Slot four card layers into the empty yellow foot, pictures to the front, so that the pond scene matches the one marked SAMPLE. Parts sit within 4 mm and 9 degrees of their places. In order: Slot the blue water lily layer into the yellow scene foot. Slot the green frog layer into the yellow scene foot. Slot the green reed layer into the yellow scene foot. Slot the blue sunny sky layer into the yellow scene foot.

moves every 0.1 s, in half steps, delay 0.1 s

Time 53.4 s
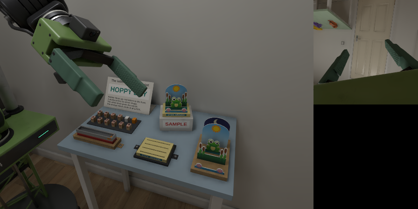C530 R487533315568549446543533584104e362428385

hold
B500497504
B500488514
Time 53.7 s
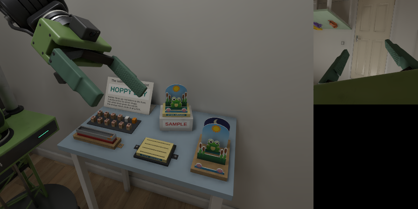C530 R487533316569549446543533584104e362428385

B500475528
B499463541
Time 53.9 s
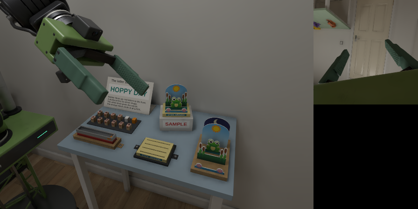C530 R488533317570549448541533585104e362428384

B498454552
B496447560
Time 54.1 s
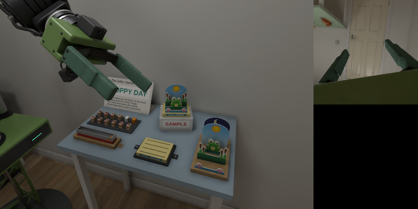C530 R490533321573549453535533588104e360428379

B493442565
B490440567
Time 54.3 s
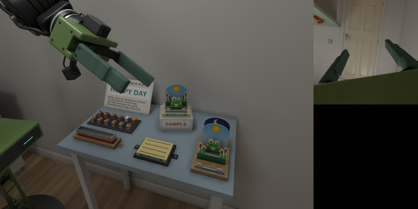C530 R492533328578549460526534591104e358428373

B487442567
B485447563
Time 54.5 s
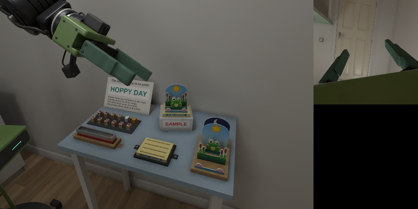C530 R492533335581549468516533593104e354428366

B484454555
B485462546
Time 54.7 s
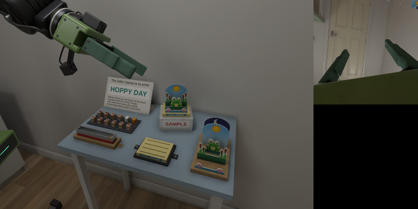C530 R490533342584549476507533594104e350428359

B488473534
B492484521
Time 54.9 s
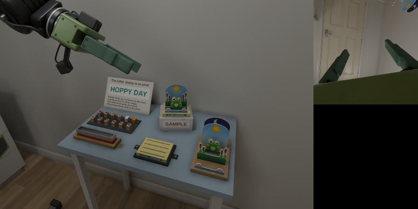C530 R488533346585549482501533594104e346428354

hold
hold
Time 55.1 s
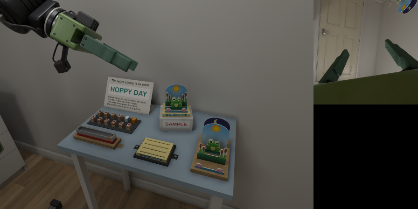C530 R487533349586549484499533594104e344428352

hold
hold
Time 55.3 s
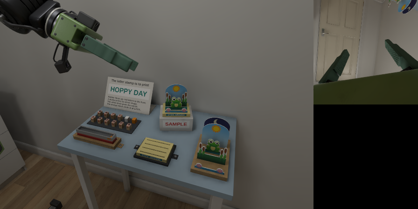C530 R487533349586549484499533594104e344428352

hold
hold
R509504508495494503497
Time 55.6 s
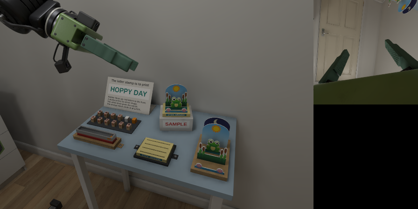C530 R487533349586549484499533594104e344428352

R522510517490486506489
R539520531482478508500
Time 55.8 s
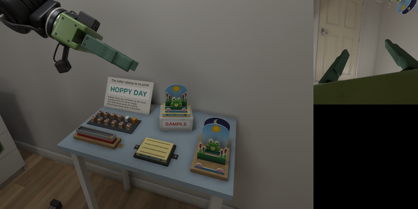C530 R488533349586549485497535594103e345428352

R548528539475468512488
R558538548468460516500
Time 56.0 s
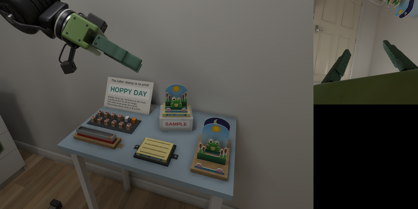C530 R491535352585551488488541591093e349429352

R560542551463456517482
R558544552462456515500
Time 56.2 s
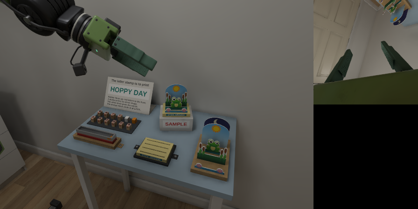C530 R498539357583555494472550582082e356431353

R555546547462454515478
R550548543462454515500
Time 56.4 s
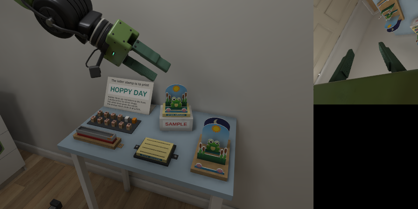C530 R504544363580560500456559568068e364433354

R548550539464456514478
R543548535466458513500
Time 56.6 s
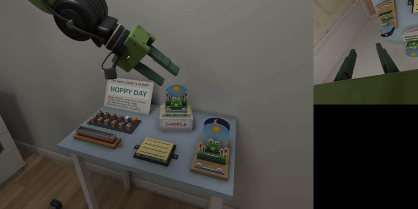C530 R510550368576565505442565549053e372436355

R538546529468460512482
R537548527468460512500
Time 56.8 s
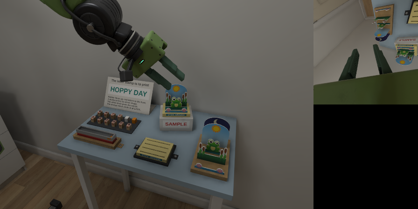C530 R515555371571570508432567530039e380440357

R537554525466456513487
R537558520461454513500
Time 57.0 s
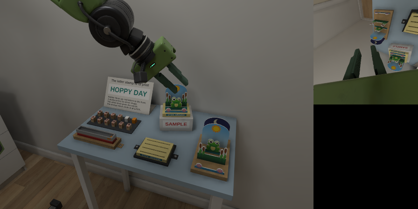C530 R519561374567574509426566510027e386443358

R535558517461454513495
R533558513464454514500
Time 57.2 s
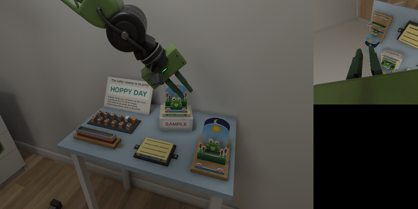C530 R523567376561579509422562487019e394447359

R535560508464454514500
R533560504462454515500
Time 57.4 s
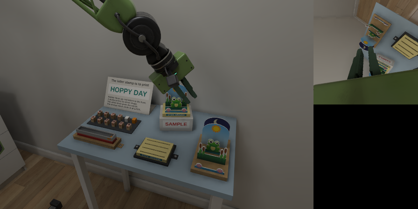C530 R527574378555583508423554465015e401452361

R532560500462456515500
R531560494462456515500
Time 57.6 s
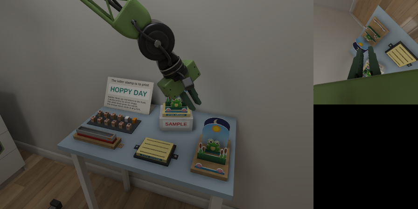C530 R531581378549587505429543444015e408457363

R531558489462454515500
R528554488465458516500
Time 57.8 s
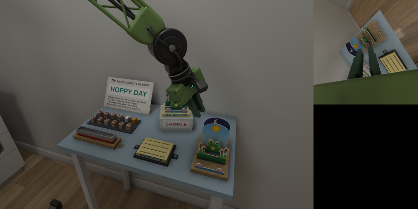C530 R534587378543590500438530428015e415462364

R525548488470464515500
R520536491477470511500
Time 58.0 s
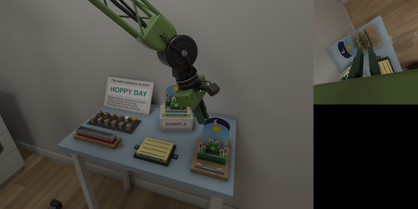C530 R538593376538592494450515415015e421467366

R514524492483480507500
R509512495490490503500
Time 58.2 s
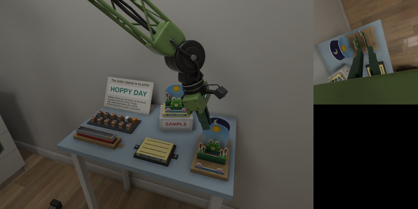C530 R540598375534593490460505408015e425471367

R503504498
hold
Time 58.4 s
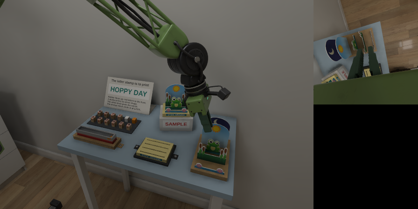C530 R541599375533594488464500407015e427473368

R498498501500500500500
R500500500
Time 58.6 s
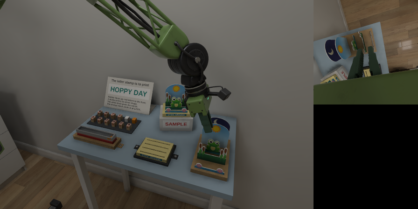C530 R541599374533594488464500407015e427473368

R502510496
R507526492
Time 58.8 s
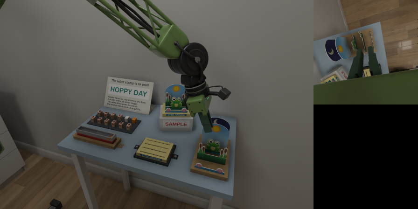C530 R541599375533594488465500407015e427473368

R513550483
R518572476
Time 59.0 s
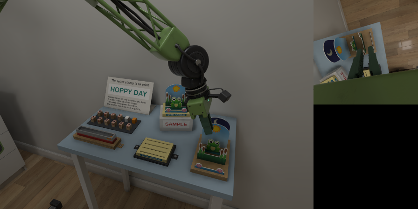C530 R542602374533594487464500407015e428475367

R522588471500498500500
R526596469
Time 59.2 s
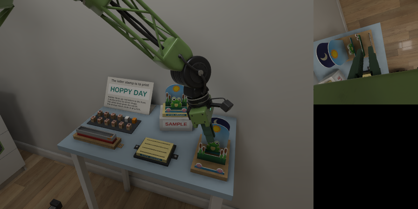C530 R543610371533594488464500407015e433479366

R525592472
R525586479
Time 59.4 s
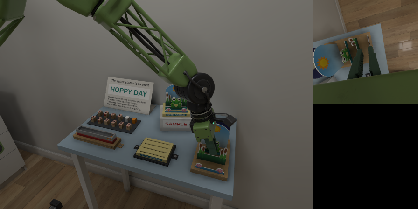C530 R546620367533594488465500406015e439485365

R521568485500500500500
R516546491
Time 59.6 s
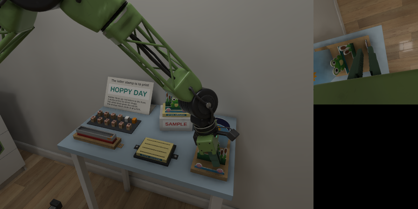C530 R549630365533594488465500406015e444492364

R509522495
hold
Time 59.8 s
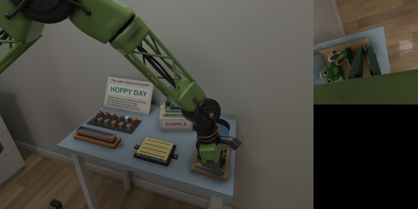C530 R551636364533594488465500406015e447496363

R500500500
R498500501500500500485
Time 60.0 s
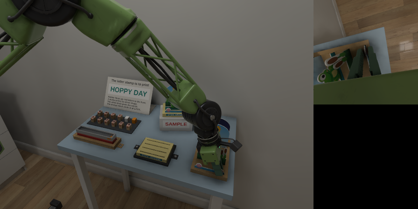C530 R551636364533594488465500406015e448497363

hold
R500500500
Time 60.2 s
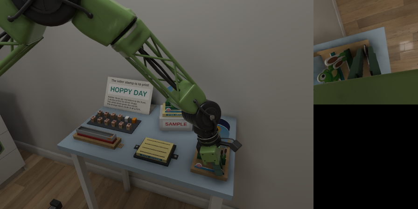C530 R551637364533594488465500406012e448497363

hold
hold
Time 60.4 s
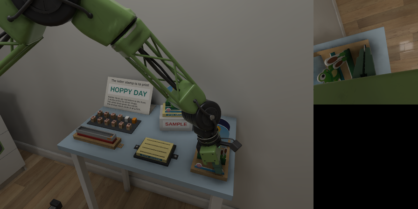C530 R551636364533594488465500406002e448497363

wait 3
R500484500
R498466501
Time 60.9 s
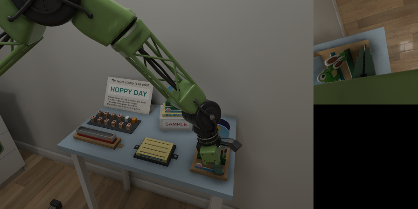C530 R551636364533594488465500406001e448497363

R491450505
R480446509
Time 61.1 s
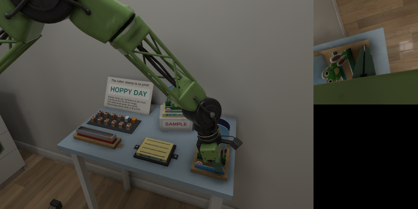C530 R551633364533594488465500406001e446495363

R456454516
R433468525
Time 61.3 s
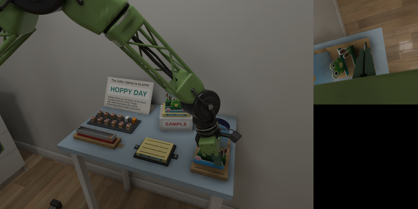C530 R549627365533594488465500406001e443490363

R419484531
R412494535
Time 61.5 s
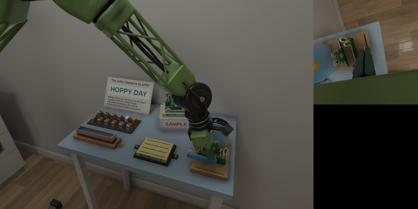C530 R542623367533594488465500406001e438484365

R409500534
R409500534
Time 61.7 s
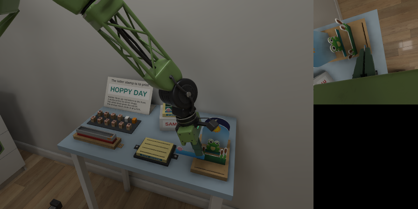C530 R532622371533593488465500406001e433479367

R410500536
R412504535
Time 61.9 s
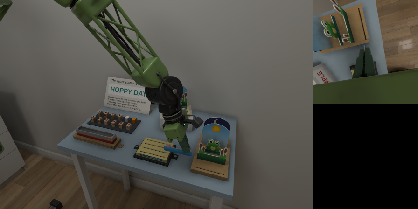C530 R522622375533593488465500406001e428475370

R417514532
R430524527
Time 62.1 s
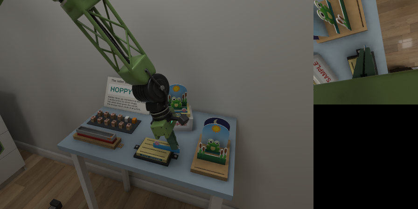C530 R512623379533594488465500406001e424471373

R456530516
R481532507
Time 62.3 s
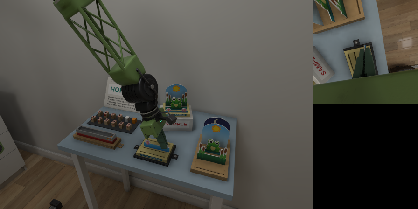C530 R504625382533594488465500406001e421469376

R496520500
R500506500
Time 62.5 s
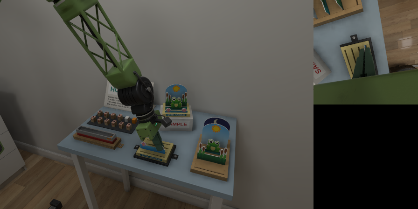C530 R502629383533594488465500406001e422471377

hold
hold
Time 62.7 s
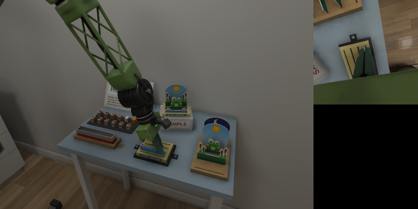C530 R502629383533594488465500406001e423471377

hold
hold
R499504503
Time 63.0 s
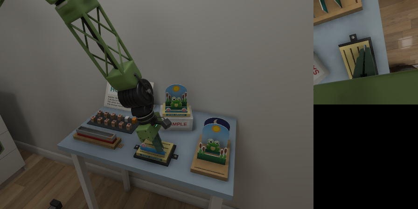C530 R502629383533594488465500406001e423471377

R498508504500502500500
R497510502
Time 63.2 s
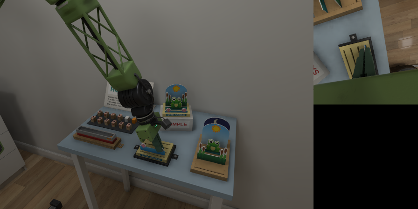C530 R502630383533594488465500406001e423471377

R498510501
R500510500
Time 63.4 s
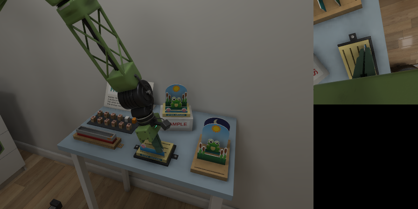C530 R501631384533594488464500407001e424472377

R500510500
R500510500
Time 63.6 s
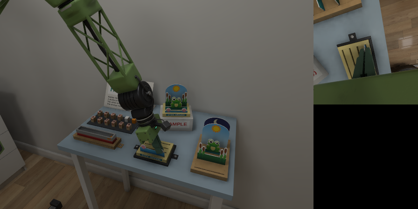C530 R501632384533594488464500407001e424473378

R500510500
R500512500
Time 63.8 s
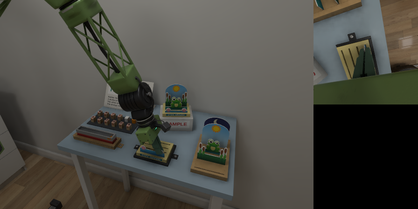C530 R501633384533594488464500407001e425473378

R500510500
R500508500
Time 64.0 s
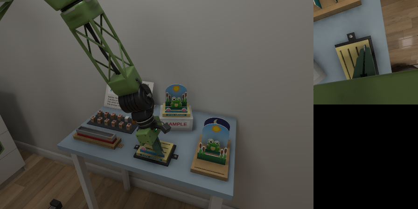C530 R501635384533594488464500407001e426474378

R500502500499500498510
R500500500499500498509
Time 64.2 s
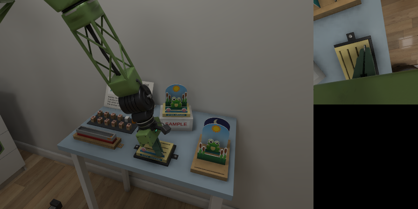C530 R501635383533594487464500407001e426475378

hold
hold
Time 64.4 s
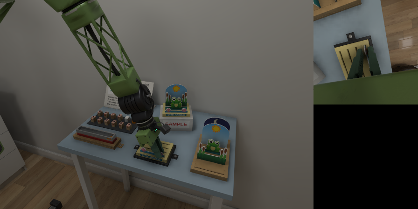C530 R501635383533593487464500407015e426475378

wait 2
R500484500
R501468502
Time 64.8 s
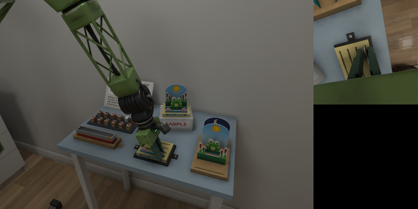C530 R501635383533593487464500407015e426475378

R508450502
R523440503
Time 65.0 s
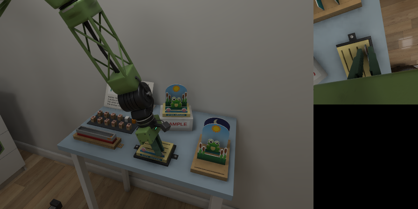C530 R501632384533593487464500407015e424472378

R545436506
R566442510
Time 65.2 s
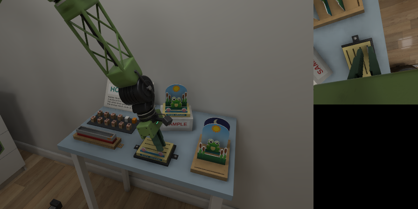C530 R504625384533593487464500407015e421469377

R581456513
R589460513500498500500
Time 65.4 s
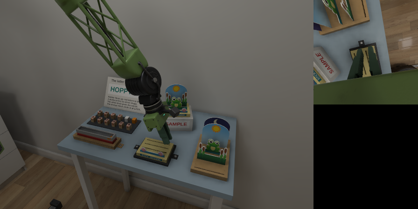C530 R511618385533593487464500407015e420469376

R591466514
R590470512
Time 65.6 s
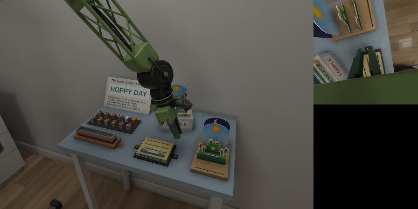C530 R521614387533594487465500406015e423471376

R586476513
R579484512
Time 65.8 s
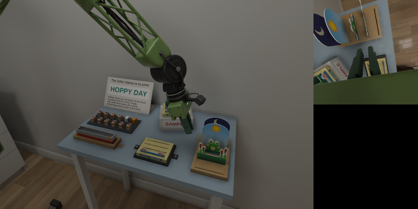C530 R531610388533594487465500406015e426474377

R561490509
R540496505
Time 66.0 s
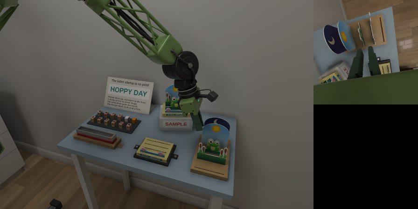C530 R539608389533594487465500406015e430478377

R520498502
hold
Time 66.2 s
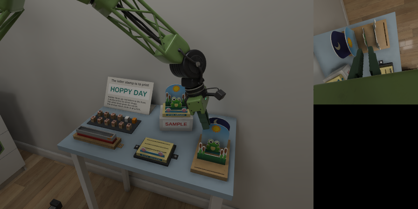C530 R544608390533594487465500406015e432480377

hold
hold
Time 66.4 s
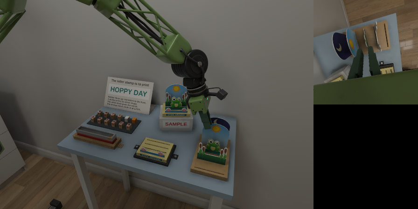C530 R545608390533594487465500406015e433481377

R504514500
R510528497
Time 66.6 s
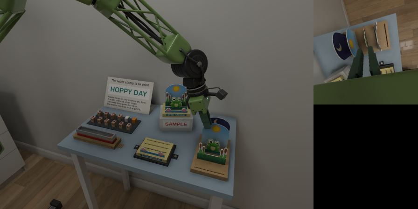C530 R545608390533593487465500406015e433481377

R519550493
R523562491
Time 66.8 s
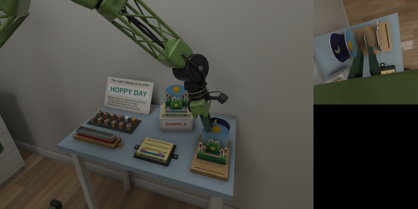C530 R546612390533593487465500406015e434483377

R526568492
R523560491
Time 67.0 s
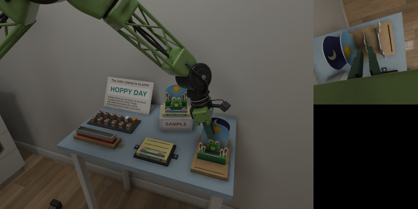C530 R549620389533594487465500406015e439488377

R515544494
R510528497
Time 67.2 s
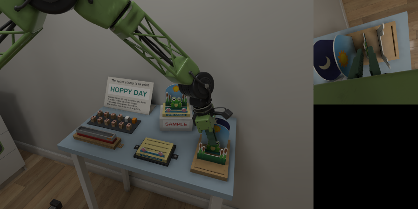C530 R552626388533594487465500406015e442493377

R506512499
hold
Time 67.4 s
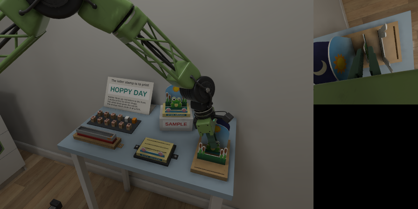C530 R552629388533593487465500406015e444495377

hold
R498500501500500500485
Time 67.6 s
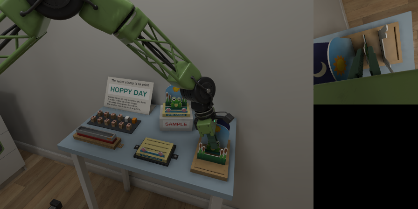C530 R553629387533593487465500406015e445496377

hold
hold
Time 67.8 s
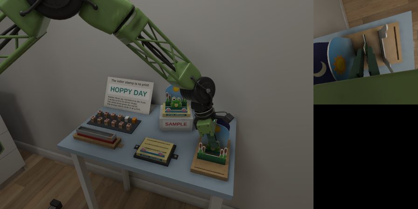C530 R553629388533593487465500406007e445495377

hold
R500498500
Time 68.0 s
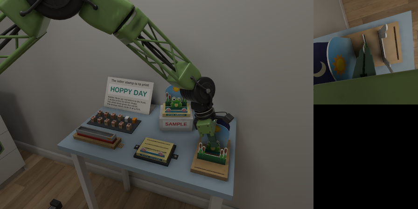C530 R552629387533594487465500406002e445495377

hold
hold
hold
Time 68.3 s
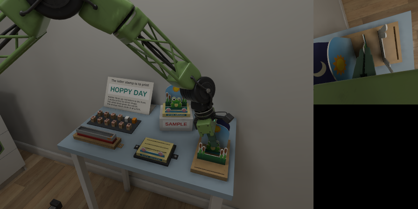C530 R552629387533593487465500406002e445495377

R500484500
R498466501
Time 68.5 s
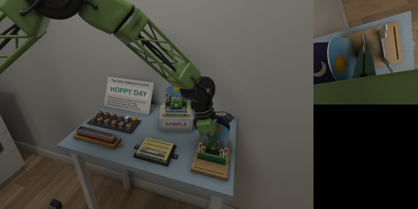C530 R552628387533594487465499406002e445495377

R489452502
R475450501
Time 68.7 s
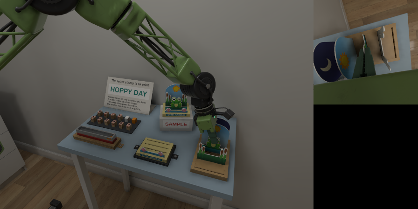C530 R552623388533593487465500406002e443493377

R446458503
R422470506
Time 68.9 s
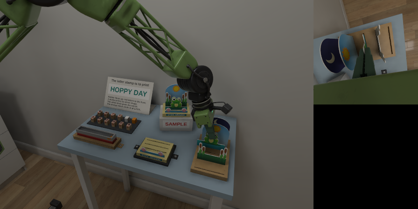C530 R548618388534593487465500406002e440489377

R407486508
R402496506
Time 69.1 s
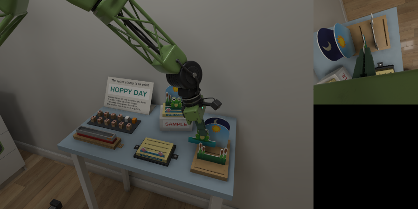C530 R539616388534593487465500406002e434482377

R400500507
R400502507
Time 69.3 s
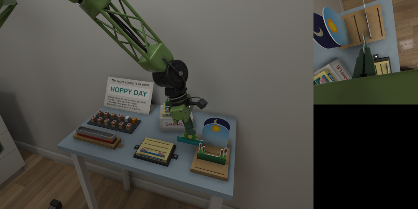C530 R528615389534593487465500406002e428476378

R400502507
R403504508
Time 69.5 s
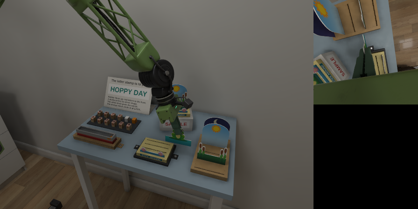C530 R517616390534593487465500406002e422471378

R409514507
R422524506
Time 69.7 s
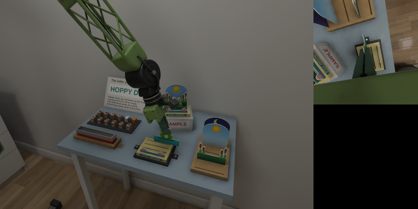C530 R506616391534593487465500406002e417467379

R451530503
R478530501
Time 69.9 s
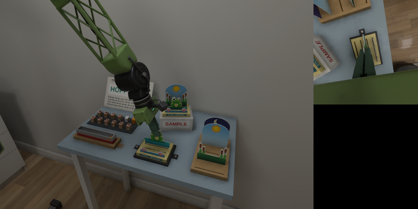C530 R498619392534593487465500406002e415465381

R493522500
R498508501502500499500
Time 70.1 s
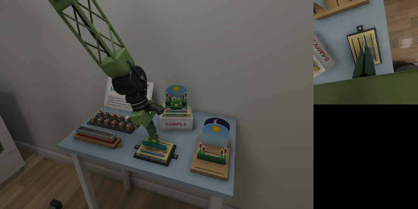C530 R497622392533593487465500406002e415465381

hold
R502500499500500500500
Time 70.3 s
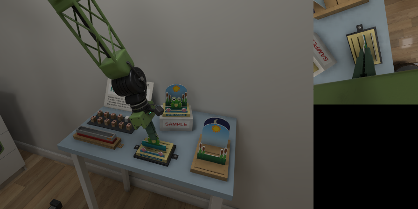C530 R496623392534593488465501406002e416466382

hold
hold
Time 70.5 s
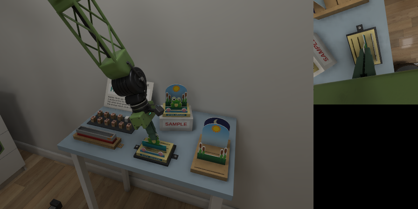C530 R497623392534593488465500406002e416466381

R500502500
R500506500500502500500
R500508500
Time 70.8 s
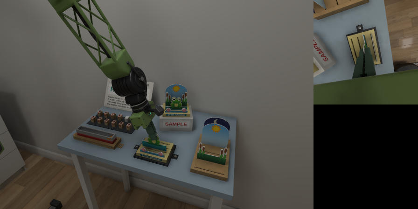C530 R497623392534593488465500406002e416466381

R500508500
R500508500
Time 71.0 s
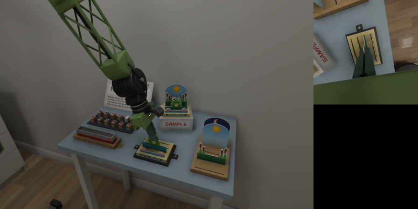C530 R497624392533593488464500407002e417467382

R500510500
R500508500
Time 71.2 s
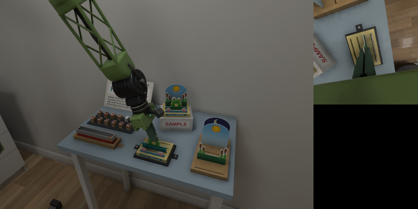C530 R497625392533593488464500407002e417467382

R500508500
R500508500
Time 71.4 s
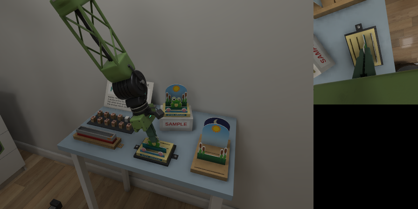C530 R497626392533593488464500407002e418468382

R500510500
hold
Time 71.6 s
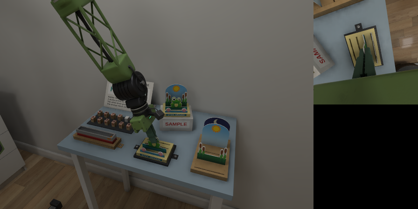C530 R497627392533593488464500407002e418468382

R500502500500500500510
R500500500500500500509
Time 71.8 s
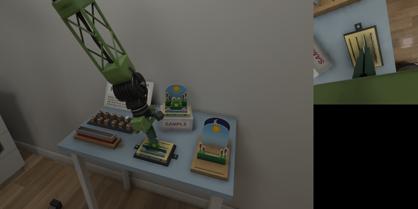C530 R497627392533593488464500407002e419469382

hold
hold
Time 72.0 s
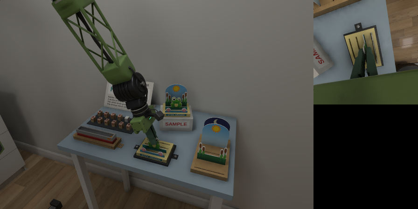C530 R497627392534593488464500407013e419469382

hold
hold
R500484500
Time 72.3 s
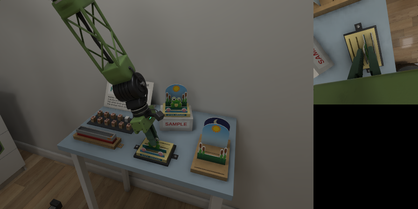C530 R497627392533593488465500407015e419469382

R502464499
R504442500
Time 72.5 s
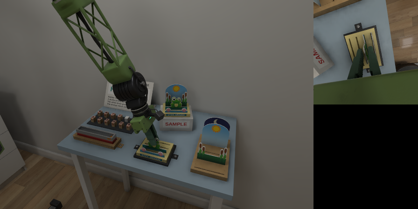C530 R497626392533593488464500407015e418468382

R514434496
R541442490
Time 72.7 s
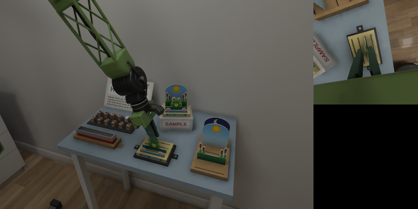C530 R497620392534593488464500407015e414465381

R571456482
R589474478
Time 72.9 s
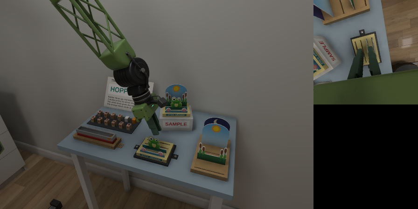C530 R501613391534593488464500407015e412462379

R595482477500498500500
R597490476
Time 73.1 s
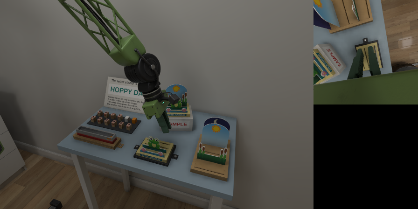C530 R511610388533594488464500407015e415464377

R589494478
R569496483
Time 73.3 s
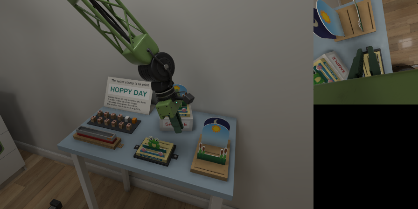C530 R521609386533594488465500406015e420468375

R545500490
R522500494
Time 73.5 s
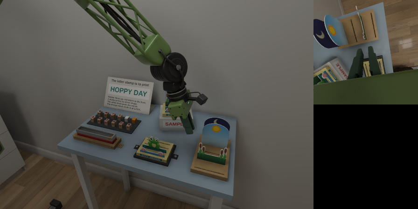C530 R530608383533594488465500406015e424472373

hold
hold
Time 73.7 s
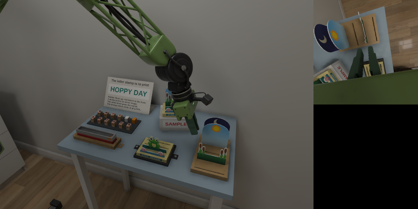C530 R532608383533594488465500406015e426473373

hold
R504512500
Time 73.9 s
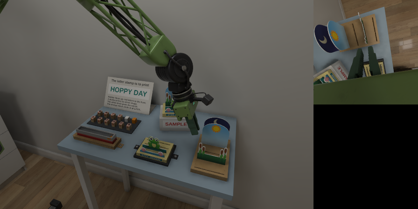C530 R532608383533594488465500406015e426473373

R510524497
R517544493
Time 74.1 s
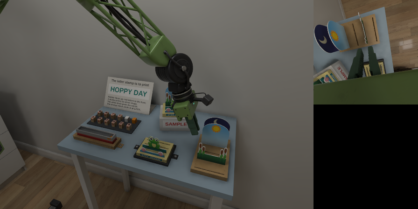C530 R533609383533593488465500406015e427474373

R521556492
R522562494
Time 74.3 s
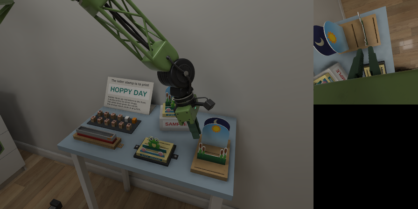C530 R534613382533593488465500406015e429477373

R519556493
R513540495
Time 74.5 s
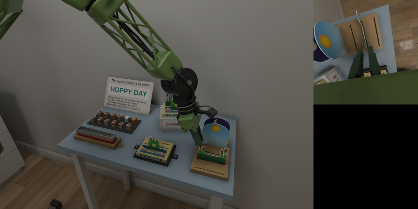C530 R537621381533594488465500406015e434481373

R510526497
R504512500
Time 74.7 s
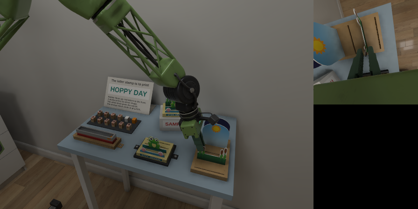C530 R539625380533594488465500406015e437485373

hold
hold
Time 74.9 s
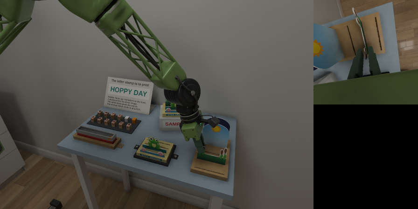C530 R539627380533594488465500406015e438486373

R500498500500500500485
R500500500
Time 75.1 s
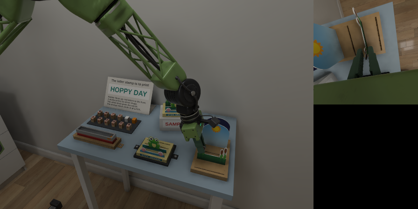C530 R539627380533593488465500406015e438486373

hold
hold
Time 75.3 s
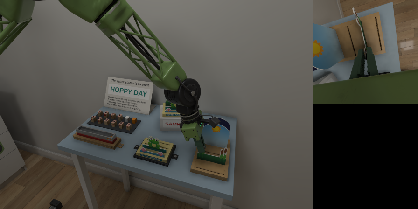C530 R539627380533593488465500406003e438486373

hold
hold
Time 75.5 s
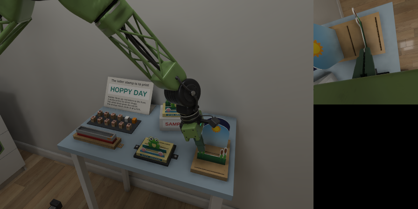C530 R539627380533593488465500406002e438486373

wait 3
R501500502
hold
hold
R501484502
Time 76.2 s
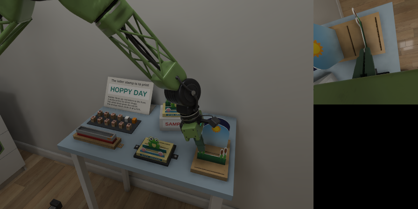C530 R539627380533594487465500406001e438486373

R499466503
R490450506
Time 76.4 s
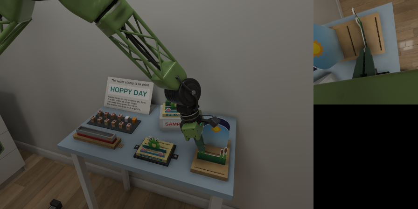C530 R539626380533594487465500406002e437485373

R476450510
R453458518
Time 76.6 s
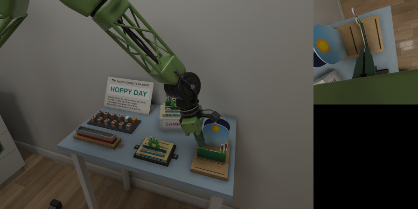C530 R538621381533593488465500406002e435482373

R433472527
R417484532
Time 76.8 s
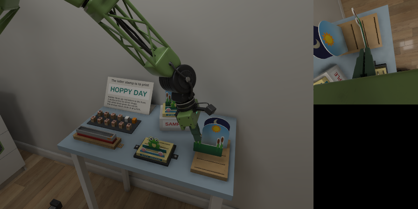C530 R534616383534593488465500406001e430477374

R412494535
R410500536
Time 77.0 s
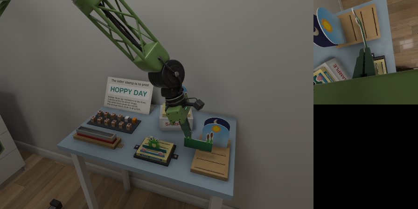C530 R525614387534593488465500406001e424472376

R410502536
R410502536
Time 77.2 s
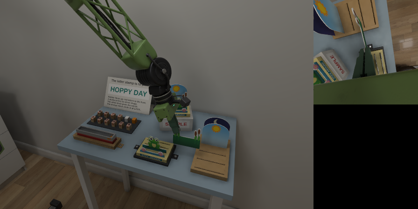C530 R515614391534593488465500406001e419468379

R412504535
R420514533
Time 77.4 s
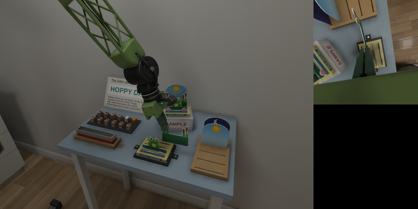C530 R505614395534593488465500406001e414464381

R431524528
R457532518
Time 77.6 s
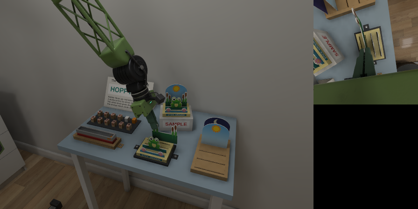C530 R495615398534593488465500406001e410462384

R481530507
R494520501
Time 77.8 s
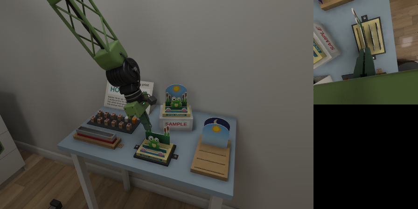C530 R490618401534593488465500406001e410462387

hold
hold
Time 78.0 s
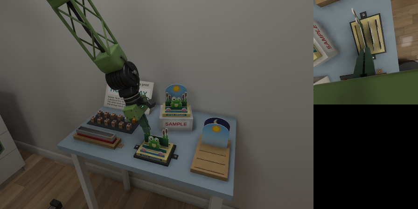C530 R489621401533594488465500406001e411464387

hold
hold
hold
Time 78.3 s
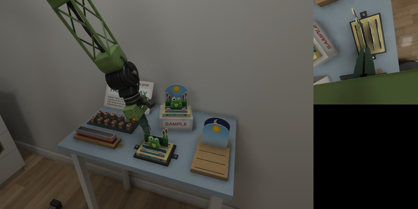C530 R489621401533594488465500406001e411464387

R502502499
R502506499499502498500
R502508499
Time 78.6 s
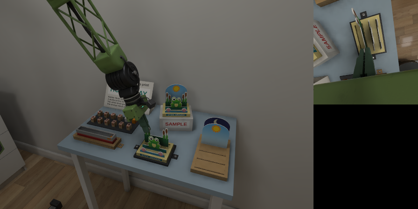C530 R490621401533593488465500406001e411464387

R500508500500502500500
R500508500
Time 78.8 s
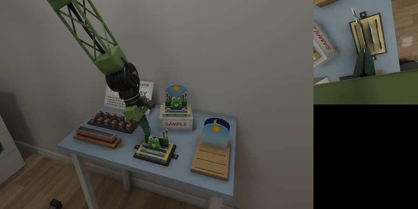C530 R490622401534593487464500407001e412464388

R500510500
R500510500
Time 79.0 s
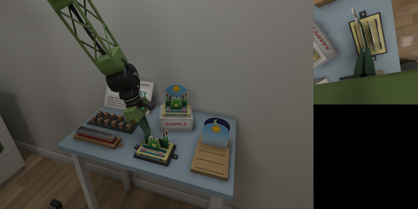C530 R490623401534593487464500407001e412465388

R500510500
R500510500
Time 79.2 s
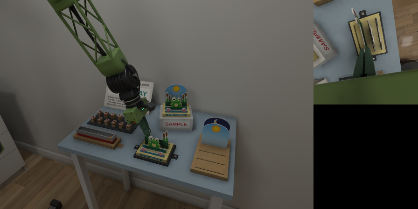C530 R490624401534593487464500407001e413465388

R500508500
R500506500
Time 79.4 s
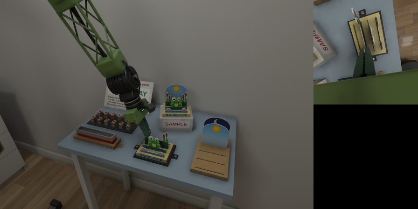C530 R490625401533593487464500407001e414466388

hold
R500500500500500500510
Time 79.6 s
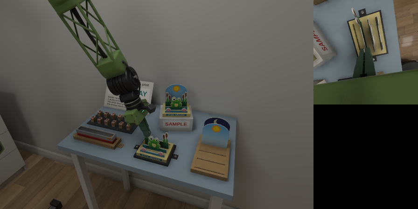C530 R490626401533593487464500407001e414466389

R500500500500500500509
hold
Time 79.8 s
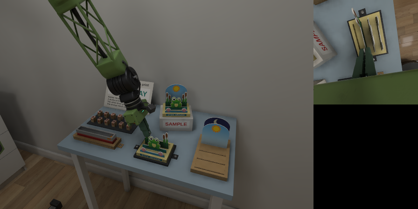C530 R490626401533593487464500407008e414467389

hold
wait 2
R500482500
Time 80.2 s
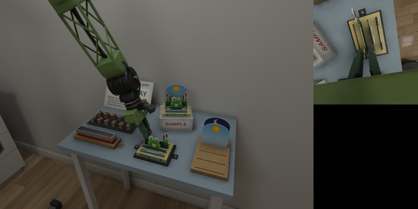C530 R490626401533593487464500407015e414467389

R500462500
R502442499
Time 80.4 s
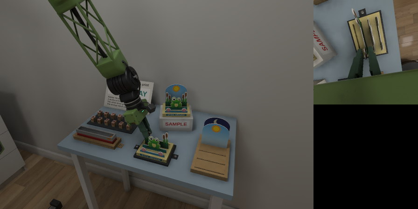C530 R490624401533593487464500407015e413466388

R512434500
R535440501
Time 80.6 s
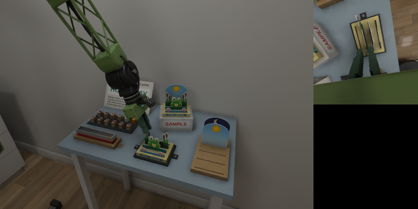C530 R490618401534593487464500407015e409462387

R564458500
R590480499
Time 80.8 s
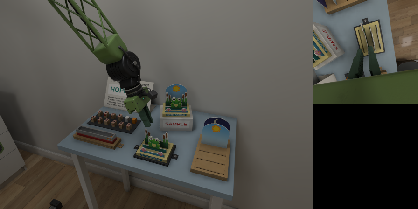C530 R493611401534593487464500407015e407460385

R602490501500498500500
R608498502
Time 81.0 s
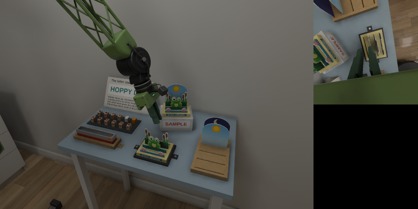C530 R503608401533593487464500407015e410462384

R608500500
R607500501
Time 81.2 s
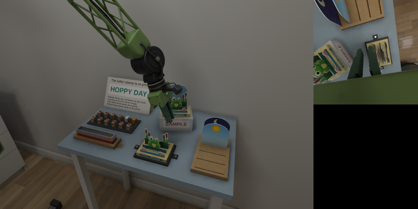C530 R515608401533594487465500406015e416467384

R607502501
R604500500498498497500
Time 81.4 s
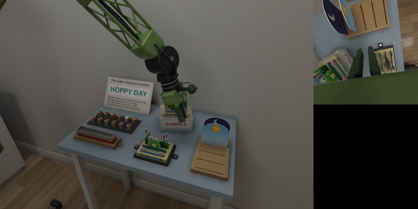C530 R526608401533594487465500406015e422472384

R594500499
R572500500
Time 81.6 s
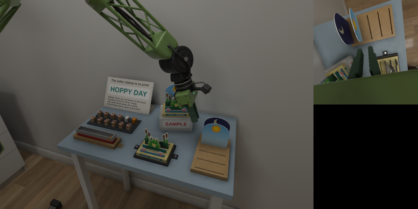C530 R538608401533593487465500406015e429478384

R548502500
R523500500
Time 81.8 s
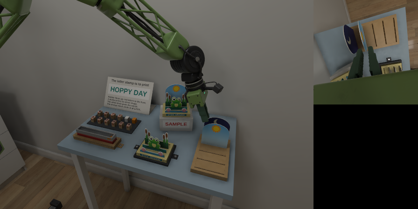C530 R547608401533593487465499406015e433483384

hold
hold
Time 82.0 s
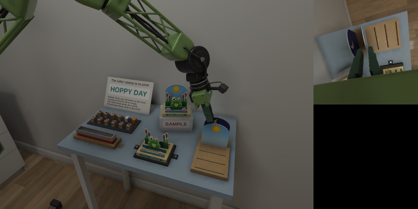C530 R550608401534593487465499406015e435485384

R500500500
hold
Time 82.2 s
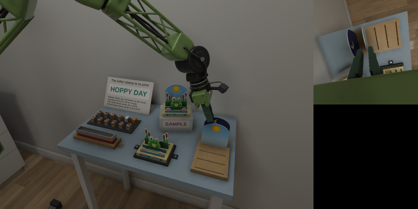C530 R550608401534593487465500406015e435485384

R502506499
R505516497
R511530496
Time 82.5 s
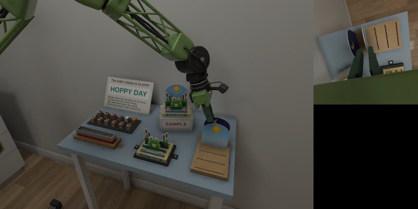C530 R550608401534593487465500406015e435485384

R515540494
R515540494
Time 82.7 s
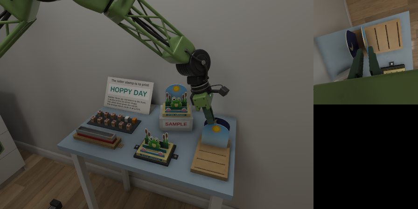C530 R551612400534593487465500406015e437488384

R511530496
R508516498
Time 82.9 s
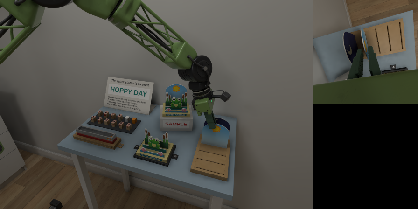C530 R553616399534593487465500406015e439491384

hold
hold
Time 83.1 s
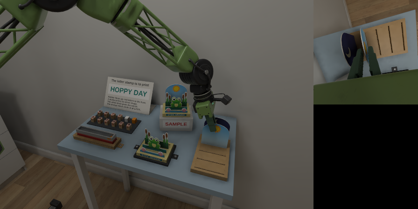C530 R553618399534593487465500406015e441492384

R500500500503500501485
hold
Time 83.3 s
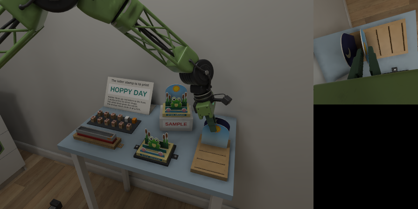C530 R553618399534593487465500406015e441492384

R500500500500500500500
hold
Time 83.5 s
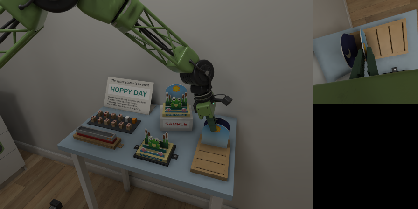C530 R554618399534593488465500406003e441492383

hold
hold
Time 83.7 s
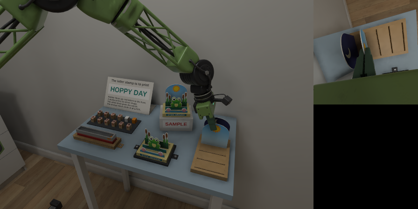C530 R554618399534593487465500406001e441492383

R500484500
R498466501
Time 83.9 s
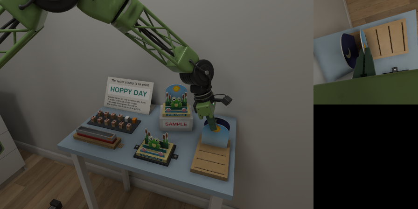C530 R554618399534593487465500406001e441492383

R489450502
R474448503
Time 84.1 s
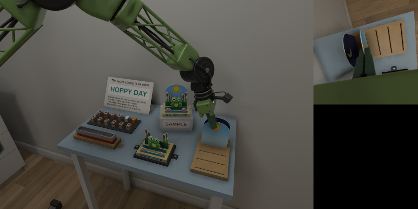C530 R553615399534593488465500406001e440491383

R447456505
R424470505
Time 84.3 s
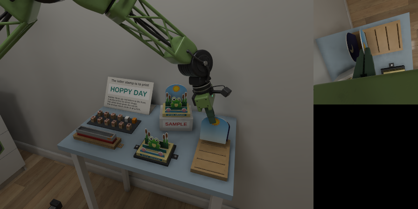C530 R551609399534593488465500406001e436486383

R409486507
R403496508
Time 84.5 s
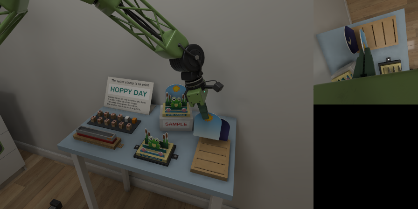C530 R543605400535593488466500406001e430480383

R399500510
R398500508
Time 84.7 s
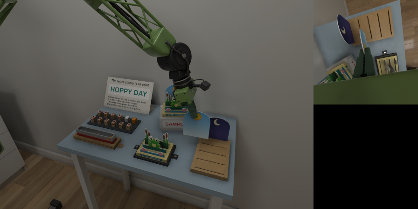C530 R532605401535593488466500406001e424473383

R400502507
R401504509
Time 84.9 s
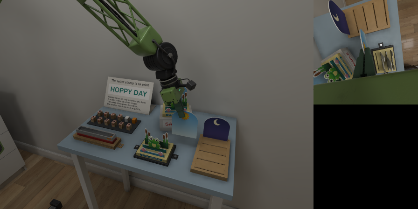C530 R521605402535593488466500406001e418468384

R408512509
R422524506
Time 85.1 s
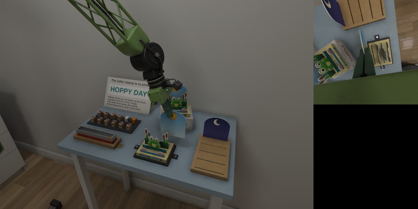C530 R510605403535593488466501406001e412463385

R452530505
R479530503
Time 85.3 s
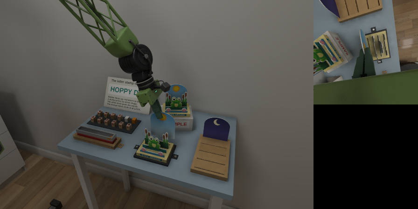C530 R501608404535593488466500406001e408461386

R493520500
hold
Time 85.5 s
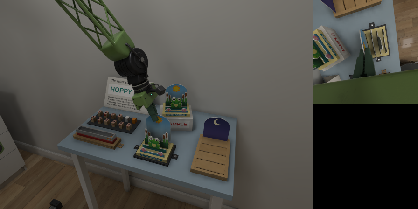C530 R498611404534593488465500406001e409462387

hold
hold
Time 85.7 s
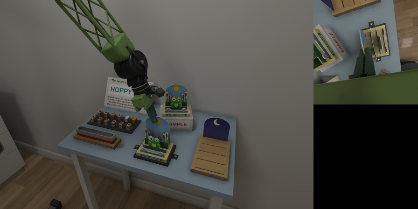C530 R498612404534593488465500406001e409462387

hold
hold
R503502501500502500500
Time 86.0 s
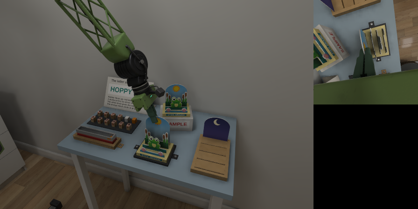C530 R498612404534593488465500406001e409462387

R503506501500504500500
R502510499
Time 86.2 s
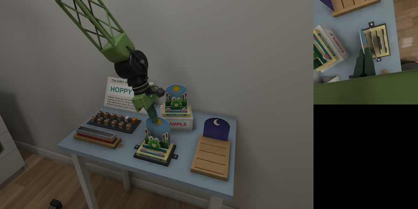C530 R498612404534593487464500407001e409462387

R500510500499502498500
R500508500
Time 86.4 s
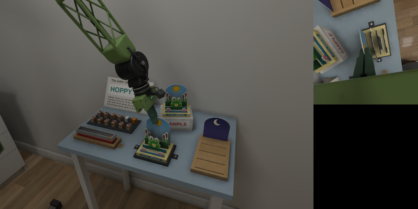C530 R498613404534593487464500407001e410463387

R500508500
R500508500
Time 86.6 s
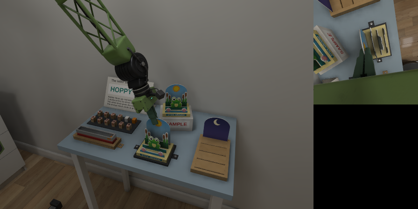C530 R498614404534593486463500407001e411464388

R500510500
R500508500
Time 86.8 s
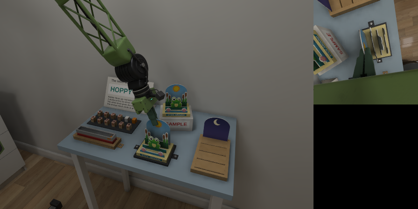C530 R498615404534593486463500407001e411464388

R500508500
R500506500
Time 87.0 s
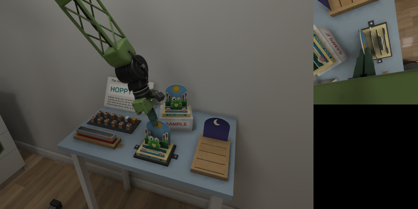C530 R498616404534593486463500407001e412464388

hold
R500502500500500500510
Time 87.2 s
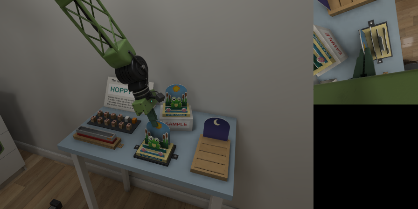C530 R498617404534593487463500407001e412465388

R500500500500500500509
hold
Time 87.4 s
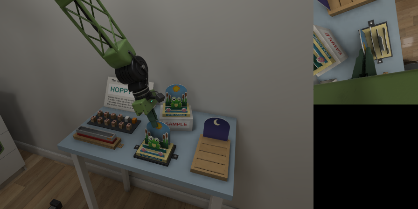C530 R498617404534593487463500407010e412465388

R500500500
hold
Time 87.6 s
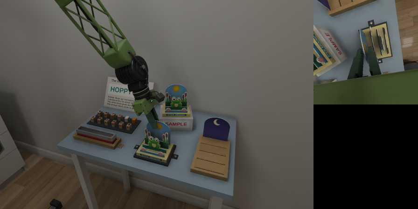C530 R498617404534593487463500407015e412465388

hold
hold
R500484500
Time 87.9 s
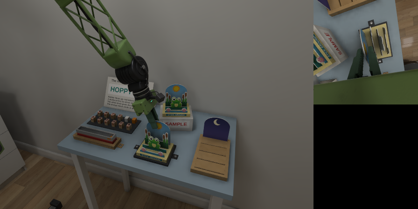C530 R498617404534593487463500407015e412465388

R500466500
R498440501
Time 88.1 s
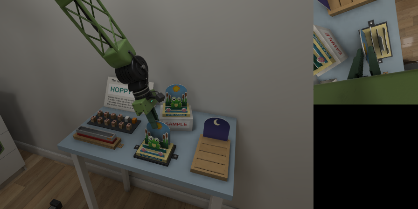C530 R498616404534593486463500407015e412464388

R495422503
R484414505
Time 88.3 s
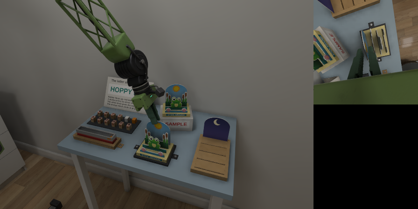C530 R498610404534593487463500407015e408461387

R479420508
R482440508
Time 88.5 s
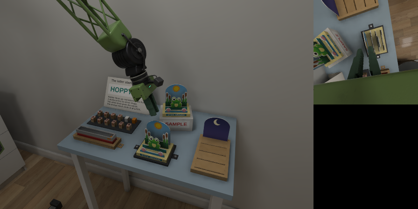C530 R497600405534593487463500407015e402456385

R488462507
R495482503
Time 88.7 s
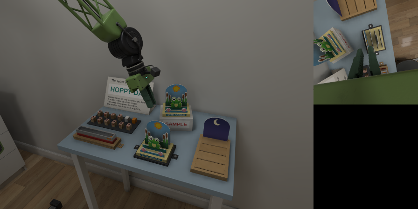C530 R494593406535593487463500407015e396453384

R498494501
hold
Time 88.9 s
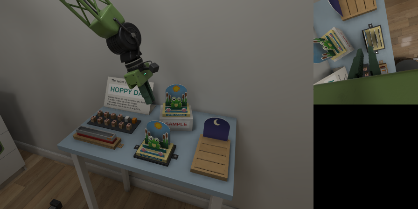C530 R494590406534593487463500407015e395451384

hold
hold
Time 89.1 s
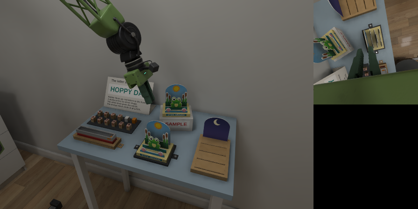C530 R494590406534593487463500407015e394451384

hold
hold
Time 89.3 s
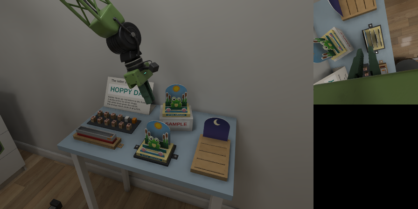C530 R494590406534593487463500407015e395451384

hold
hold
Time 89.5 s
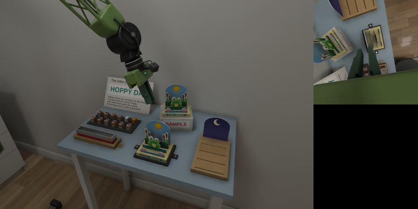C530 R494590406534593487463500407015e395451384

hold
hold
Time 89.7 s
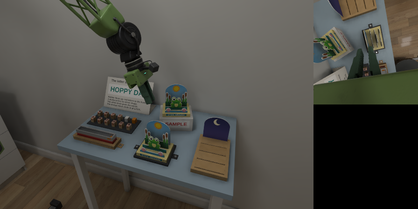C530 R494590406534593487463500407015e395451384

done
